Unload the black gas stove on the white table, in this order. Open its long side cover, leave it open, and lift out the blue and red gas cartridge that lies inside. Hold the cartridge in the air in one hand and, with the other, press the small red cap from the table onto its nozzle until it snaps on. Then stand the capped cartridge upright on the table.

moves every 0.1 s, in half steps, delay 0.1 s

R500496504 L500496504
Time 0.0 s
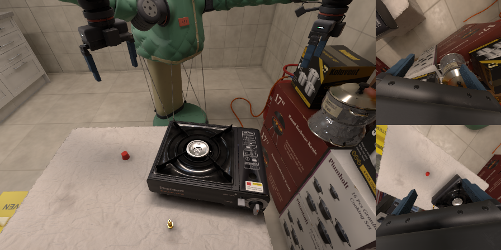C543 R446561379500600501571500570110e342493452 L605569405500600500571500570110e639530526

R508496500494500494500
R518498496484500484500
R530500489471500473500
R540500485461500463500
R548498483457498457500
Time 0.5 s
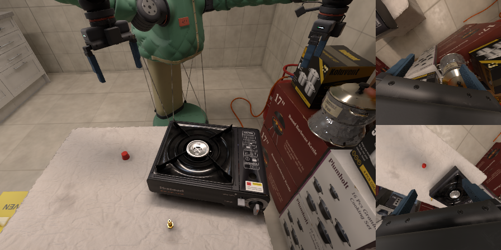C543 R451561377514598487571500570110e339495455 L605568405500600500571500570110e639530526

R554498481455496457490 L500498502
R566506477457486465500
R581516470458472477478
R585526468468460495500
R581532470478454514491 L500498502
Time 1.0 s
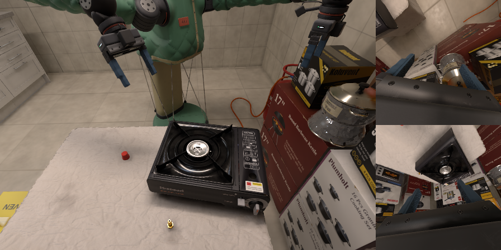C543 R468564370544579458561507579088e334504457 L605568405500600500571500570110e638530526

R571532473489452528500
R564530477491454534500
R554526479493458532492
R548522483495464528500
R542518483497468526500 L498496504
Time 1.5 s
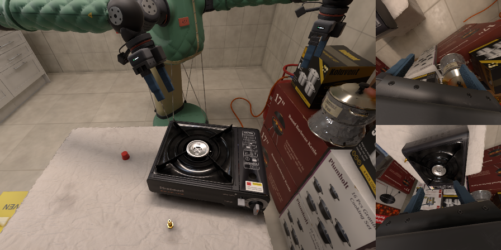C543 R484572363539587468521525594071e345526432 L605569405500600500571500570110e639530526

R540518483495470526493e582666410
R544518481495466526500e596664418
R548516481495466528494e605640426
R552522479495462532500
R560522477493456536495
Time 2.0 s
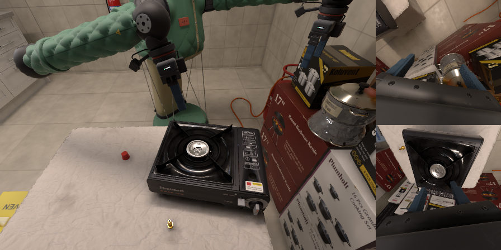C543 R495578358526593475486529595058e364560413 L605569405500600500571500570110e639530526

R563524473493454538500
R561522471491454538495
R561524471491452538500
R561526471491452538496
R561528469493452538500
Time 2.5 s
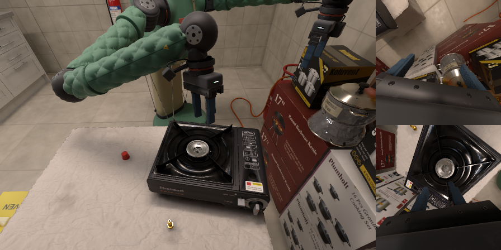C543 R511585350505597476440522577044e394578399 L605569405500600500571500570110e639530527

R561528469493452538500e599502470
R563530467491452538500e585472470
R561532467491454536500e575446470
R561538467491452536500e578454474
R559540467493452536497
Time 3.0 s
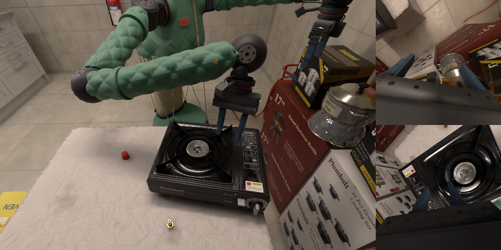C543 R528594341484593467410499543044e416574391 L605569405500600500571500570110e639530527

R553538471493458532500 L500496504
R546532475493466526500
R528518485494478516500
R512504496
L498496504
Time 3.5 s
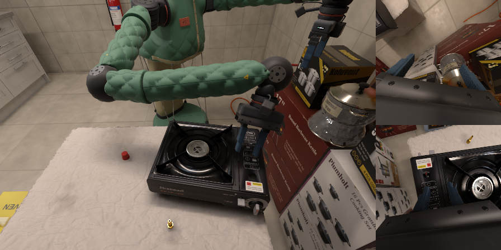C543 R539603334474586457404479516041e430571388 L605569405500600500571500570110e639530527

hold
hold
hold
hold
L500496502
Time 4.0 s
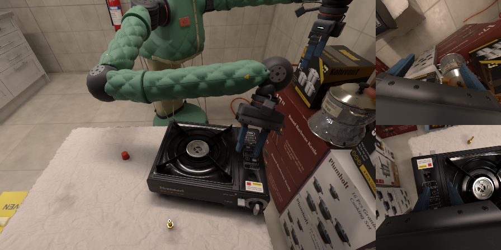C543 R539602334474586457403479516041e431571388 L605569405500600500571500570110e639530527

R498494504
R498492504
hold
hold
hold
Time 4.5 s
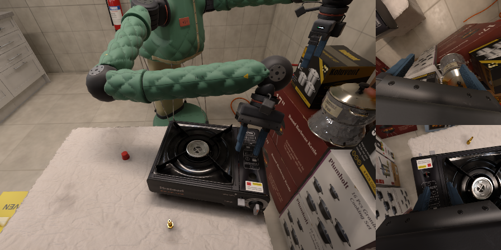C543 R539602334474586457403479516041e430571388 L605568405500600500571500570110e639530527

R496502488
R491510470500502500500
R489520452500504502500
R489524446
R491526458
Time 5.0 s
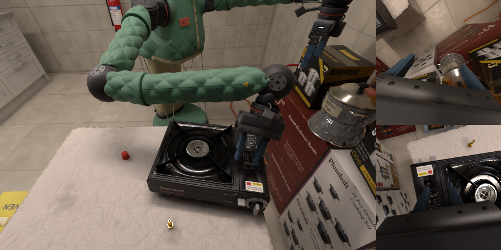C543 R537605327473586457404478517041e431571388 L605568405500600500571500570110e639530527

R494524478500500500500
R498520494
R500514500
R510504500
R520496500
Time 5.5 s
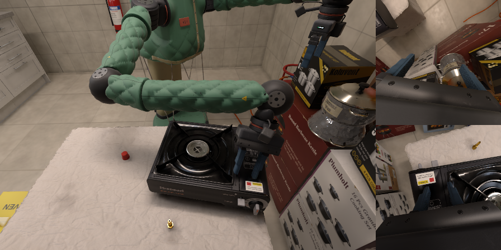C543 R536612322473586458404478517041e432573388 L605568405500600500571500570110e639530527

R534490497
R544490495
R552492493
R556494493
R558494493
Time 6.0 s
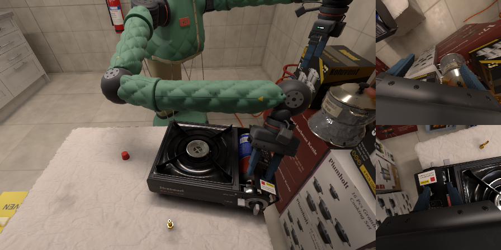C543 R546610320472586458404478518041e441573388 L605569405500600500571500570110e639530527

R558494493
R556496493 L498496504
R556496493
R548484497
R540468503500500500503e560484505
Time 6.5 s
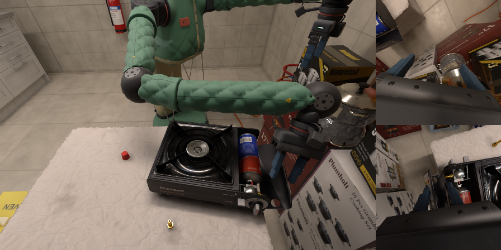C543 R561610317473586458404478517041e457573388 L605569405500600500571500570110e639530527

R518446516504502500500
R499432532510504500512
R479444558528508501500
R470474581546512505511e512482500
R466498591554516507500e502466498
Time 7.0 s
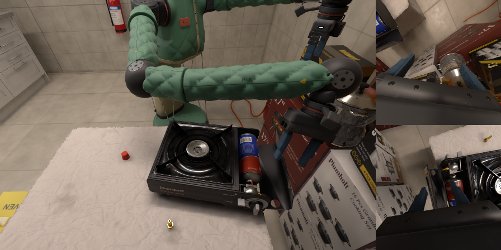C543 R562599326470591471405475518066e461568388 L604568405500600500571500570110e639530527

R464508591552516507503e492448494
R463530571540512505500e488458494
R465546547526508503500e486470496
R472552525e492484498
R480542510506502500500e498486500
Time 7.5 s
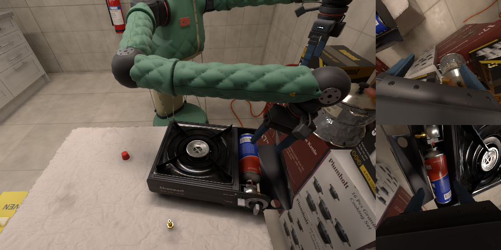C543 R554606342465593505408464517070e455557386 L605568405500600500571500570110e639530527

R490522506
R498504504
R500498504
hold
R498498502
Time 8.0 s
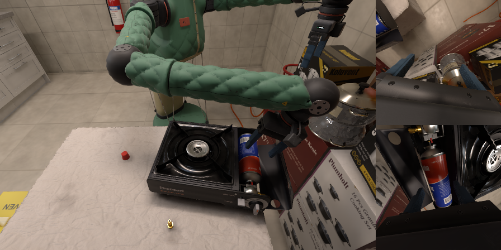C543 R551611343465593507408464517070e452555386 L605569405500600500571500570110e639530527

R494510502498500500500e514500502
R488524502498498500500e512494500
R484536504e508498500
R482540504
R486534504
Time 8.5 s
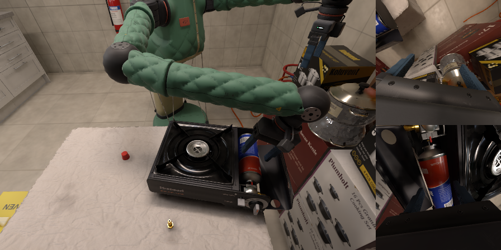C543 R549617343465593506408464516070e450553386 L605569405500600500571500570110e639530527

R488524504
R492516504
R494510504
hold
R496504504
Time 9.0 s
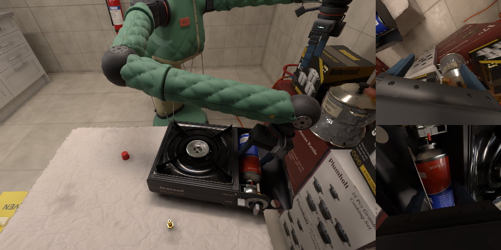C543 R547622343465593506408464516070e448556386 L605568405500600500571500570110e639530527

hold
hold
R496502504498500498496 L486496502500494508500
R494502504498500498460 L472494501500488518496
R494502504500500500460 L460494497498482524500
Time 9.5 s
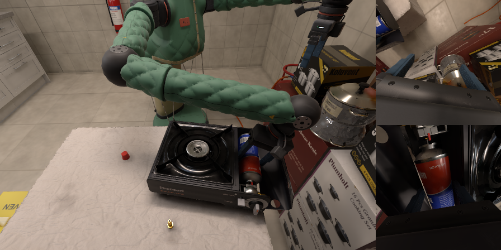C543 R547623343465593506408464517065e448556386 L603568405496600500569502572110e638530526

R498500504500500500490 L454494495499480528495
R500496504500500500490 L450494493501478532500
R504486504500500500490 L446494493501476534500e492542482
R514466504 L442490493499474536500e496544490
R522440504 L442490495499474536496e496546488
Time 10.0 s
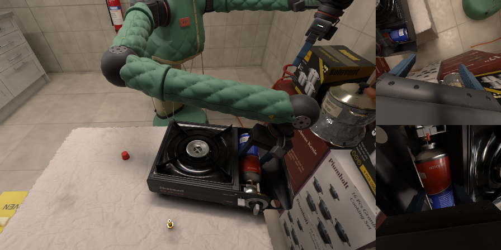C543 R547622343465593506408464517065e448556386 L590568402470595497551518584104e638539525

R522412504 L442488495499476536500
R516394502498498498500 L442488493499476536500
R502392504494492494500 L442490491499476536500
R490392506486484488500e478434500 L444490489501474536497
R476396510478474478500e434428503 L442488489501474538500
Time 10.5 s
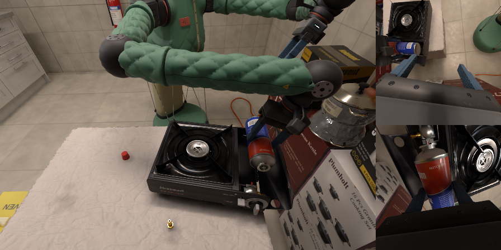C543 R551600343467595501406468514065e449548386 L575566400444582487523531592097e639550525

R466404515469468471500 L444486493499476536500
R458420519467464467500 L444490491499476536500
R458430519465462467500 L444488489499474536500
R460446519465460469500 L448488489501474536500e492560502
R460456521463460467500 L450488489499474538497e492558502
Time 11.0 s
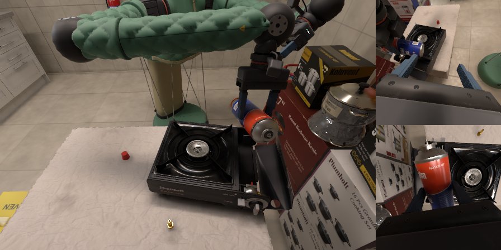C543 R542579347498595469401494490065e422537388 L561563397426561472492533594097e640564527

R460462523463460467500 L448488489499476538500
R460466523465462467500 L450488491499476536496
R460468525465462467500 L450486491499474536500
R460472525465462467500 L452486489499474536500
R461474527463460467500 L452486489499476536500
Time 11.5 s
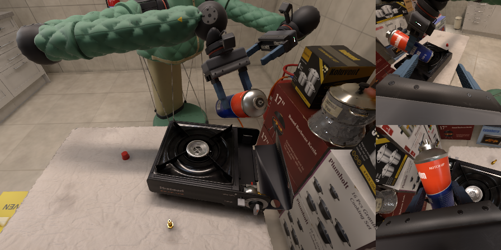C543 R532571352538576447412513455065e389542398 L547561393418535454461525589093e639577530

R459476529463460467500 L452488489501476536500
R459480529465462467500 L452488489501476534500
R457482529465460467500 L452488487499476534500
R457484531465460467500 L450488481499478530500
R457488531465462467500 L447490473499482526500e479498470
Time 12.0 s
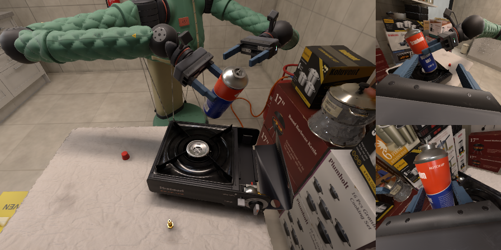C543 R521566359575541448438516423065e359548416 L535558389423511437438509578093e636587530

R463494527469468471500 L453490475498486518500e479488466
R468498523476474478500 L468494481500492512500e479496472
R474500521480476480500 L474494485500494508500e479496472
R476498518482480484500 L478496484500496506500e477500472
R482498514486484488500 L480496486
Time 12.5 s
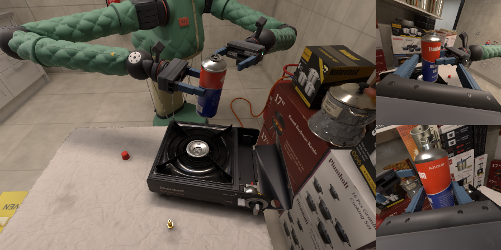C543 R513566365593512464463506407065e344550430 L525557383428501430430500572093e633583525

R486498510492490490500 L486496490
R488498510494492492500 L488496492
R486494510492490492500 L488496490
R488494510492492492500 L488494492
L492496498
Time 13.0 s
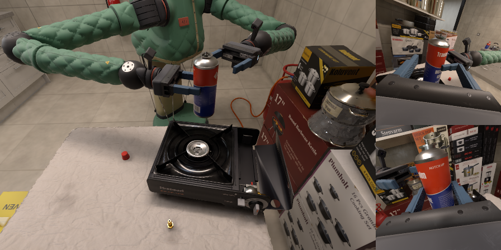C543 R509566367596502473472501404065e341556434 L521557379429500430430500571093e630581520

R498492504498498496500
hold
hold
L488496490
L476494476
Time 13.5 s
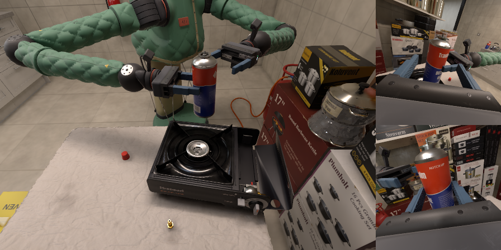C543 R509566368596500474474500404065e341559434 L521557378429500430430500571093e630581520

L465494465
L461494463498500498496
R498494504 L459496465
L463496467500498500483
L472494477500498500500
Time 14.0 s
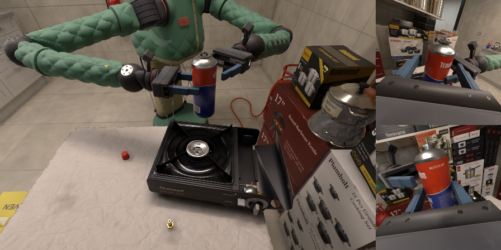C543 R509566368596500474474500404065e341559435 L511557368428500430430501572079e621581511

L484494488
L492496496
hold
R500494502
L500496504500500500460
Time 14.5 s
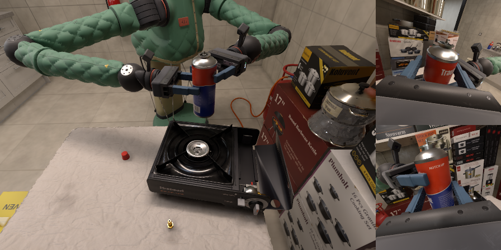C543 R509566368596500474474500404065e341559435 L509557365429500430430501571076e617580507

L498496504500500500460
L498496504500500500460
L498496506500500500460
R498492506 L500496504500500500490
L500496504500500500490
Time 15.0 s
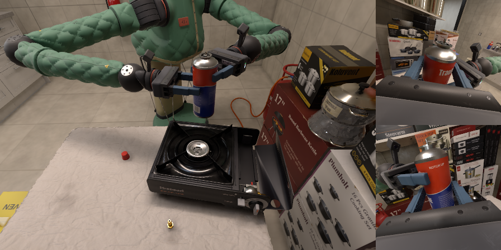C543 R509567368596500474474500404065e341559434 L508557365429501430430500571066e617580507

L500496502500498500490
hold
hold
hold
hold
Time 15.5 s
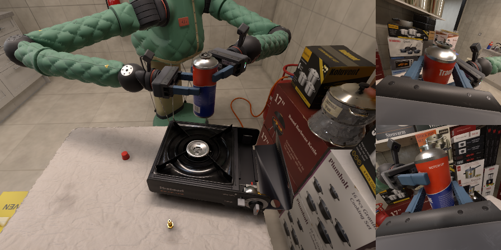C543 R509566368597500474474501403065e341559434 L508557365429500430430500571066e617580507

hold
R498494504498500500517
hold
hold
hold
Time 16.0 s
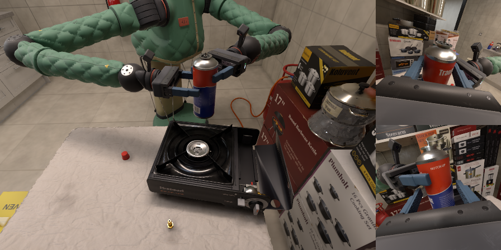C543 R509566368597500474474500403082e341559434 L508557365429501429429500571066e618580507

R488494504
R470494511
R458498513500500502500
R458502511500500506497
R462504509500498508500e482476520
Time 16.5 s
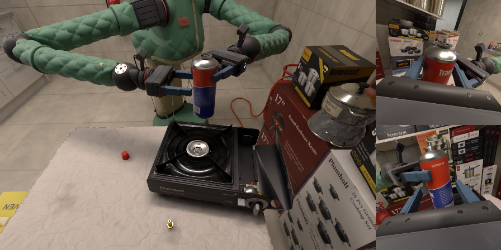C543 R502567369596501474474500403082e336556440 L508557365429501429429500571066e618579507

R464504509500498508500e484474518
R466504507500498508491e484476518
R470510505500496512500e490468510
R476512502500496514500e498460502 Le486518494
R478516498500496516500e502456498 Le486516492
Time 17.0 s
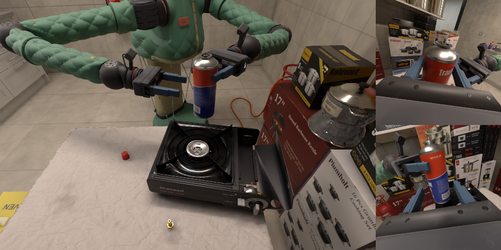C543 R494569370597509476476498403072e332551446 L508557365429501429429500571066e618579507

R480516498500496518500e504460496
R478516498498496518500
R478516500498496518500
R476520498500494520494
R470526497501492526500e508462494
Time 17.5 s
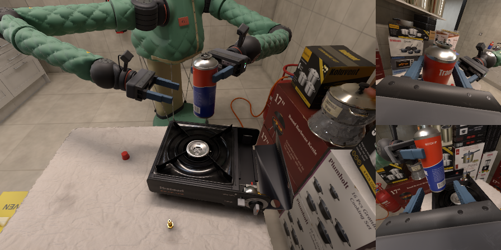C543 R489575369595523479480494402072e331539448 L508557365429501429429500571066e618579507

R464530495501492532500e506468496
R458532493501492534495e508474494
R448540493501488542500e512470490
R438548489499486550496e514470486
R430552487499486556500
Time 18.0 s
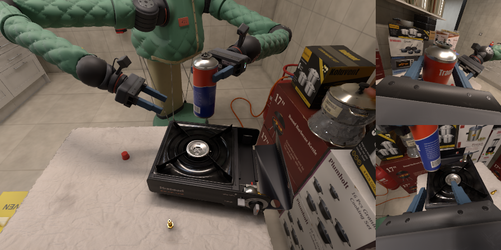C543 R478585367585552488491490401056e332529449 L508557365429501429429500571066e618579507

R428550487499486558497
R428550487501486558500
R426550487501486558497
R424552488501486556500
R422556486499486558500
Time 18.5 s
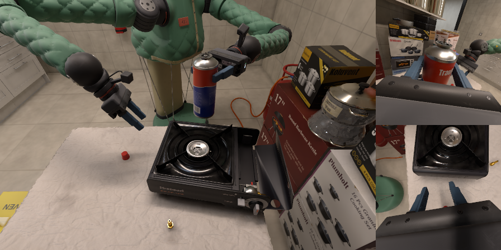C543 R459599363550587497509491401051e336521445 L508557365429501429429500571066e618579507

R424564488499486558500
R426568487499486556500
R436562489501488548500
R452548493501490538500
R472526499500494522500
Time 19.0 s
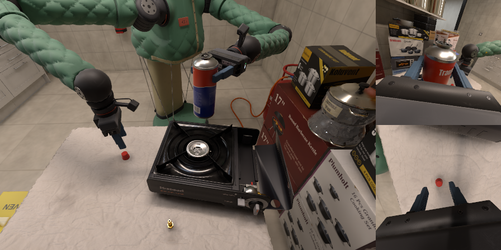C543 R440615359506600500523499403051e342523437 L508557365429501429429500571066e618579507

hold
hold
hold
hold
hold
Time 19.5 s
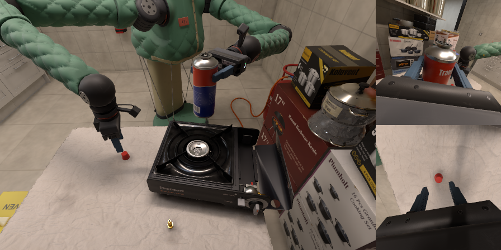C543 R438618359500600500525500403051e343524435 L508557365429501429429500571066e618579507

R502498502
hold
hold
hold
R500510504
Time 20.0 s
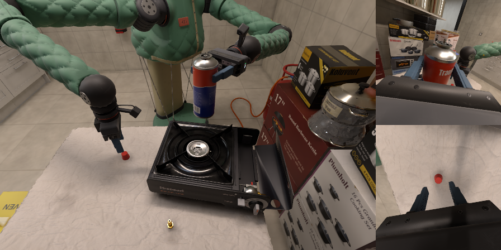C543 R438618358500600500525500403051e343525434 L508557365429501429429500571066e618579507

R500526502
R500540502
R498544502
R500542502
R500534502
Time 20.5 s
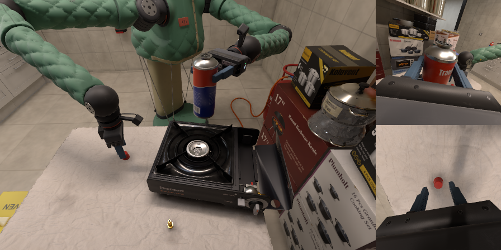C543 R438627358500600500525500403051e344527433 L508557365429501429429500571066e618579507

R500526502
R498518502
R500508502
hold
hold
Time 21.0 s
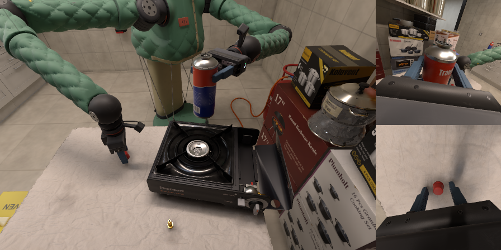C543 R438633358500600500525500403051e345529431 L508557365429501429429500571066e618579507

hold
hold
hold
R498494504
hold
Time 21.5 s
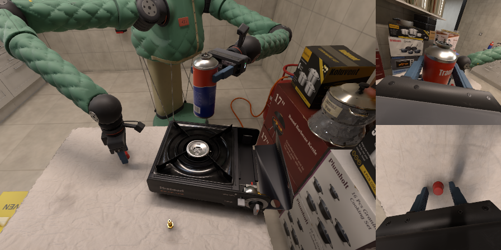C543 R438633358500600500525500403051e345529431 L508557365429501429429500571066e618579507

hold
hold
R500496502500500500479
hold
hold
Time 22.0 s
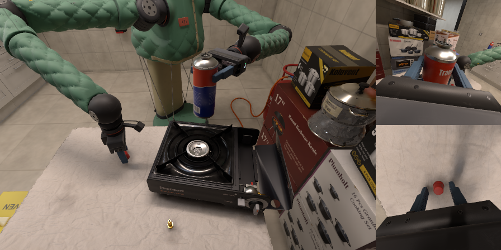C543 R438633359500600500525500403051e345529431 L508557365429501429429500571066e618579507

hold
hold
hold
R500496502500500500471
hold
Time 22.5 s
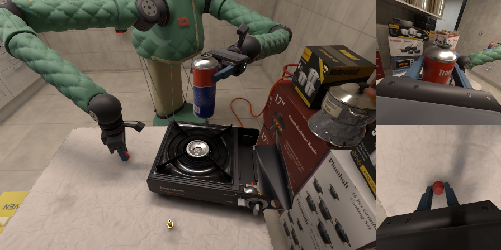C543 R438633358500600500525500403024e345529431 L508557365429501429429500571066e618579507

hold
hold
R500482502
R500458502
R500430506e492500508
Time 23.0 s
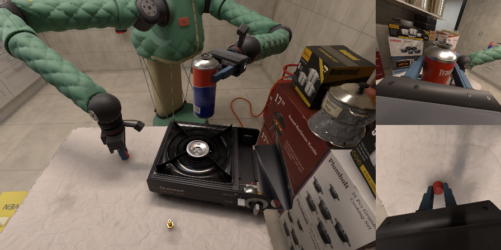C543 R438631358500600501525501403024e345529431 L508557365429501429429500571066e618579507

R500410512e492488512
R502398520e492484514 L484496508
R503394526e490480516 L460498515e486484482
R504414524 L448500519e486472480
R500442516 L456498517e486478482
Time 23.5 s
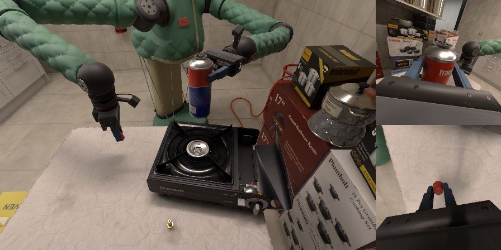C543 R439608362500600500525500403024e342522437 L504557366429500429429500571066e618576506

R502468510 L470498513e484494484
R502476508 L474498513500502500500e486494486
R502476508 L472496515e488482486
R500476510 L464494521498502500500e492434482
R500474510e504510492 L464494519e488378480
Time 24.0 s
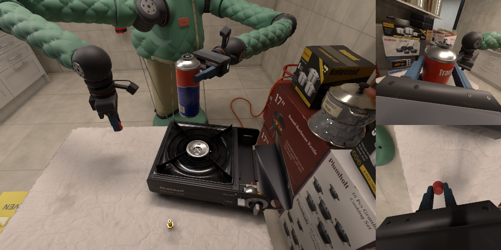C543 R439601364500600501525501403024e340519440 L496558368428500430430500572066e618565504

R500474510e504504494 L476496512500498500500e484358478
R500476508e504506494 L482498510e480410482
R500472510 L476502510e474460483
R502448516 L448502517e461474473
R505416526 L412504526e445474463
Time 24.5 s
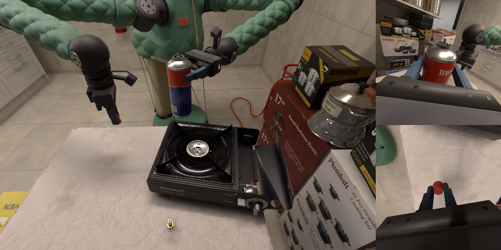C543 R439595366500600501525501403024e340517441 L490559370429500430430500572066e614535501

R505396532 L391512534e435488455
R503392534 L387520536e431502453
R505396534 L399532532e429510453
R507396534 L405548528e429516455
R509404534 L416566524e433534457
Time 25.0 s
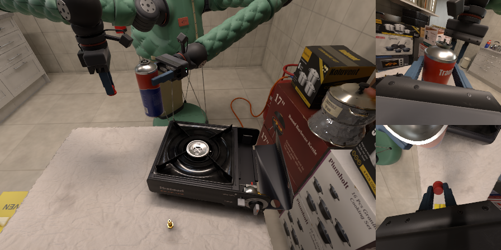C543 R440570374500600500525500403024e337512447 L464566377429500430430500571066e600527492

R515418534 L426576523e451580463
R527456537 L442572519e463590471
R539490537 L458558515500498502500e466570477
R541516531 L474530511e474540485
R532526523
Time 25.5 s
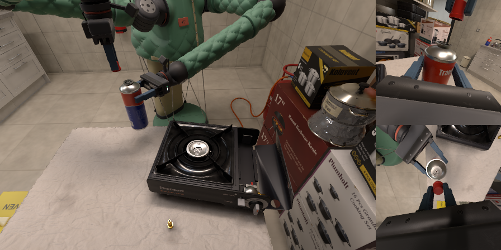C543 R446558382500600500525500403024e338512446 L448584381429500430430500571066e589539484

R518518514 L498496504
R506504508
hold
hold
hold
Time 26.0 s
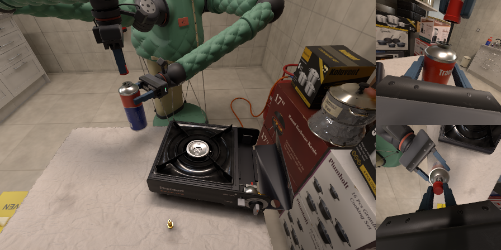C543 R449561384500600501525501403024e339514444 L447584381429500429429500571066e587541484

hold
L500494504
R502498502 L502490506
hold
R502496504
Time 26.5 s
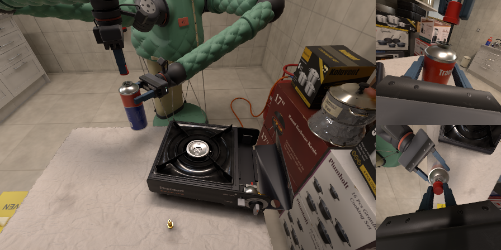C543 R450561384500600501525501403024e339515443 L448584382429500429429500571066e588540484

hold
hold
R500504502
R500512502
R500520502
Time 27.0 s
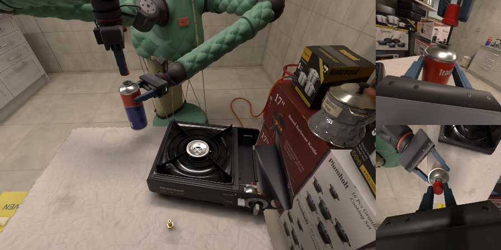C543 R450562384500600501525501403024e339515443 L448584382429500429429500571066e588540484

R500524502
R502524502
R500520504
R500518504
R500516502
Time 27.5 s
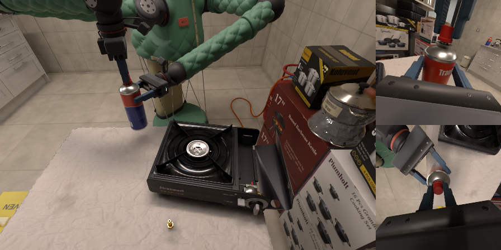C543 R450569383500600501525501403024e339515443 L448584382429500429429500571066e588540484

R500514502
R500518504
R500520504
R500520504
R500518504
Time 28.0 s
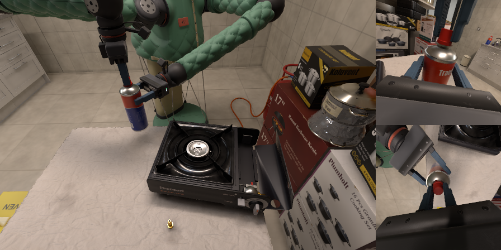C543 R450571383500600500525500403024e339514443 L448585382429502430430499571066e588540484

L500482502496500502500
hold
L500484502
hold
hold
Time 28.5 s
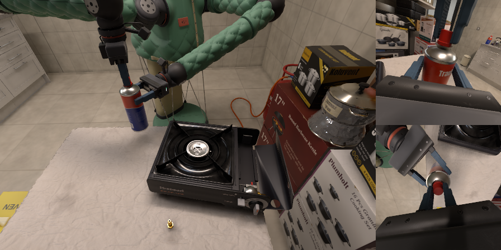C543 R450571383500600500525500403023e339514444 L448585382429502430430500571066e588540484

R502516504
R502518504
hold
hold
R500516504
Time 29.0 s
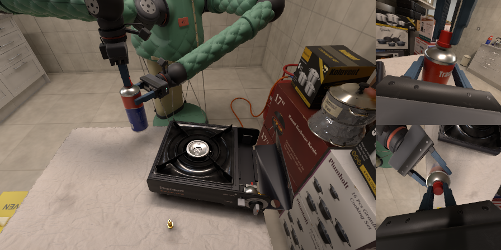C543 R450572383500600500525500403023e339515443 L448585382429502430430500571066e588540484

hold
hold
hold
R500500504
R500488504
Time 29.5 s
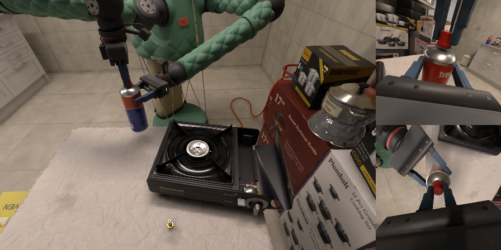C543 R450572383500600500525500403023e339514443 L448585382429501430430500571066e588540484

R500488504
R500492504
hold
R500494502502500500500
hold
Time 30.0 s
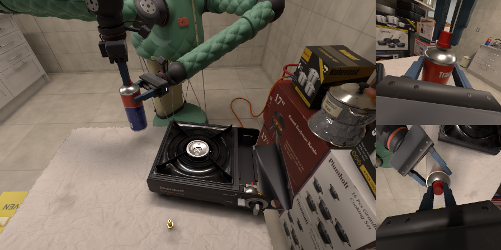C543 R450570383500600500525500403023e339514443 L448583382429500430430500571066e588540484

hold
R500496504
R500496504500500500527
R500496504
hold
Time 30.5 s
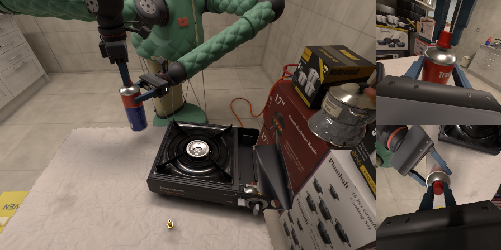C543 R450571383500600500525501403023e339515443 L448583382429500430430500571066e588540484

hold
hold
hold
R500494502
R500480502
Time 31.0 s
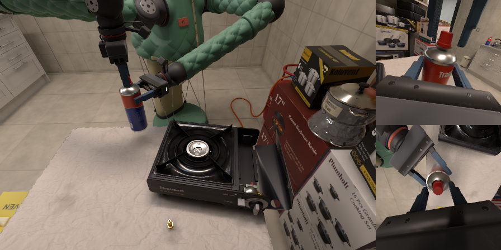C543 R450571383500600501525501403050e339515443 L448584382429500430430500571066e588540484

R498462502 L498496504500498500500
R488446498 L498500502500486500500
R474440489 L498502502498474500500
R450450477 L500500500498460500500
R435468467 L504500500500452500500e442482479
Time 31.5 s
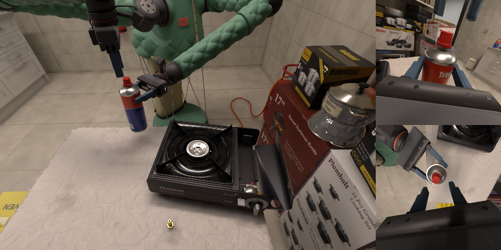C543 R446560381500600501525501403050e338513445 L448585381438500422422500562066e584534482

R447482473 L502500502500462500500e464526483
R474492487 L502504502500478502500e492556490
R490494494 L506504500500490502500e502562494
R492494496 L504504502500492500500e504564496
R488494498 L496502506498494500500e506584498
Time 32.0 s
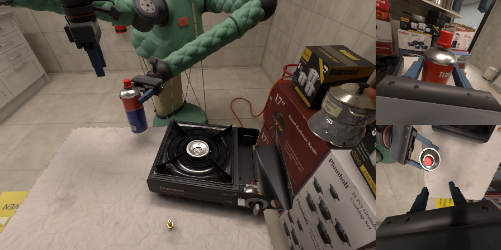C543 R437557376500600501525501403050e336509451 L449586381458500409409500542066e578537480

R486494498 L486502508498494502500e512632504
R488494496 L488502506498494502500e510668512
R490494496 L500502504500492500500e504680522
R490494496 L514506500500492500500e499674530
R488494496 L514508500498492500500e488622522
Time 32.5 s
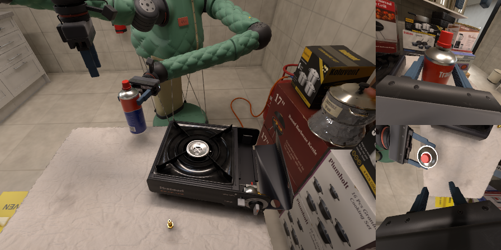C543 R434557374500600501525501403050e335508452 L447588381464501407407500536066e582569482

R488492496 L506506500498492500500
R486494496 L498504502498492500500
R488494496 L498504504500492502500
R482492492 L500514504500492502500
R470488485 L500530504500494500500
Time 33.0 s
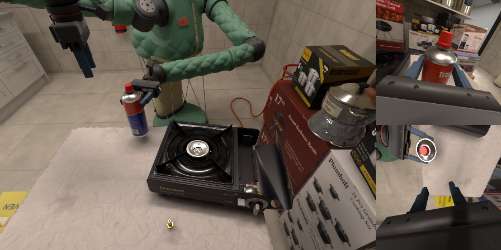C543 R430556372500600501525501403050e335507454 L449591381471500404404500529066e580586486

R466488485 L500542504e480532502
R478492492 L500536504498498500500e484524502
L500522502
R500496502 L500514502
L500506504
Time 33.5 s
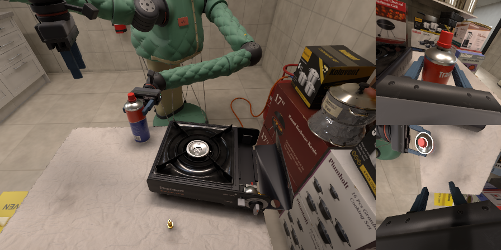C543 R425555369500600501525501403050e334506456 L449600381474499404404500526066e578592487

hold
hold
L500502502502500500500
hold
hold
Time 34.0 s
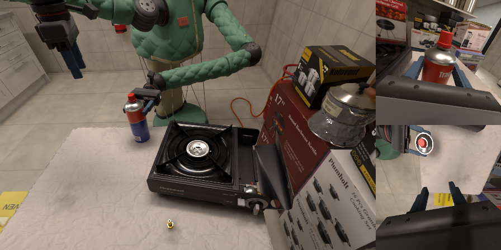C543 R425555369500600501525501403050e334506456 L449600381474499404404500526066e578592487

hold
L500502504500500500524
hold
hold
hold
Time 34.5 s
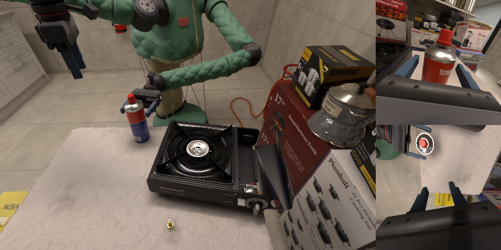C543 R425555369500600501525501403050e334506456 L449601381474500404404500526090e578593487

L502494512
L507492528
R500496504 L513490546e518502508
L517486562e528500511
L521476574e534496513
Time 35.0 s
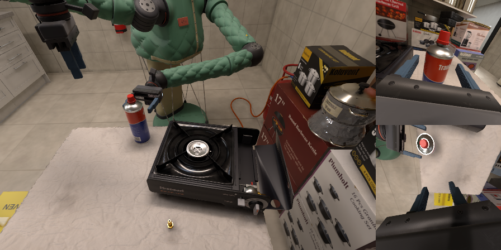C543 R425555369500600501525501403050e334506456 L451600387474500404404500526090e581593488

L520458582e536490513
L520448578e532482509
L517446568e528480507
L513458548e518484504
L505476526
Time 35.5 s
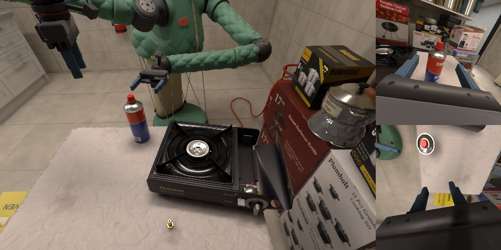C543 R425555369500600501525501403050e334506456 L456590405474500404404500526090e591590492

hold
L500496502
hold
hold
hold
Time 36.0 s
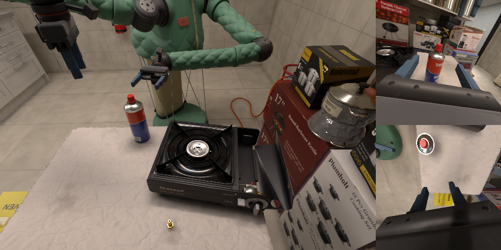C543 R425555369500600501525501403050e334506456 L456588407474500404404500526090e592588492

hold
hold
hold
hold
hold
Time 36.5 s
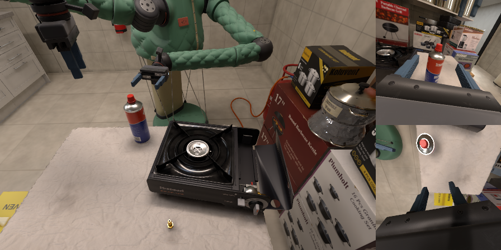C543 R425555369500600501525501403050e334506456 L456588407474500404404500526090e592588492

hold
hold
hold
hold
hold
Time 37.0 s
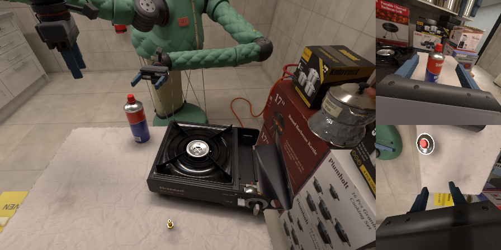C543 R425555369500600501525501403050e334506456 L456588407474500404404500526090e592588492

done
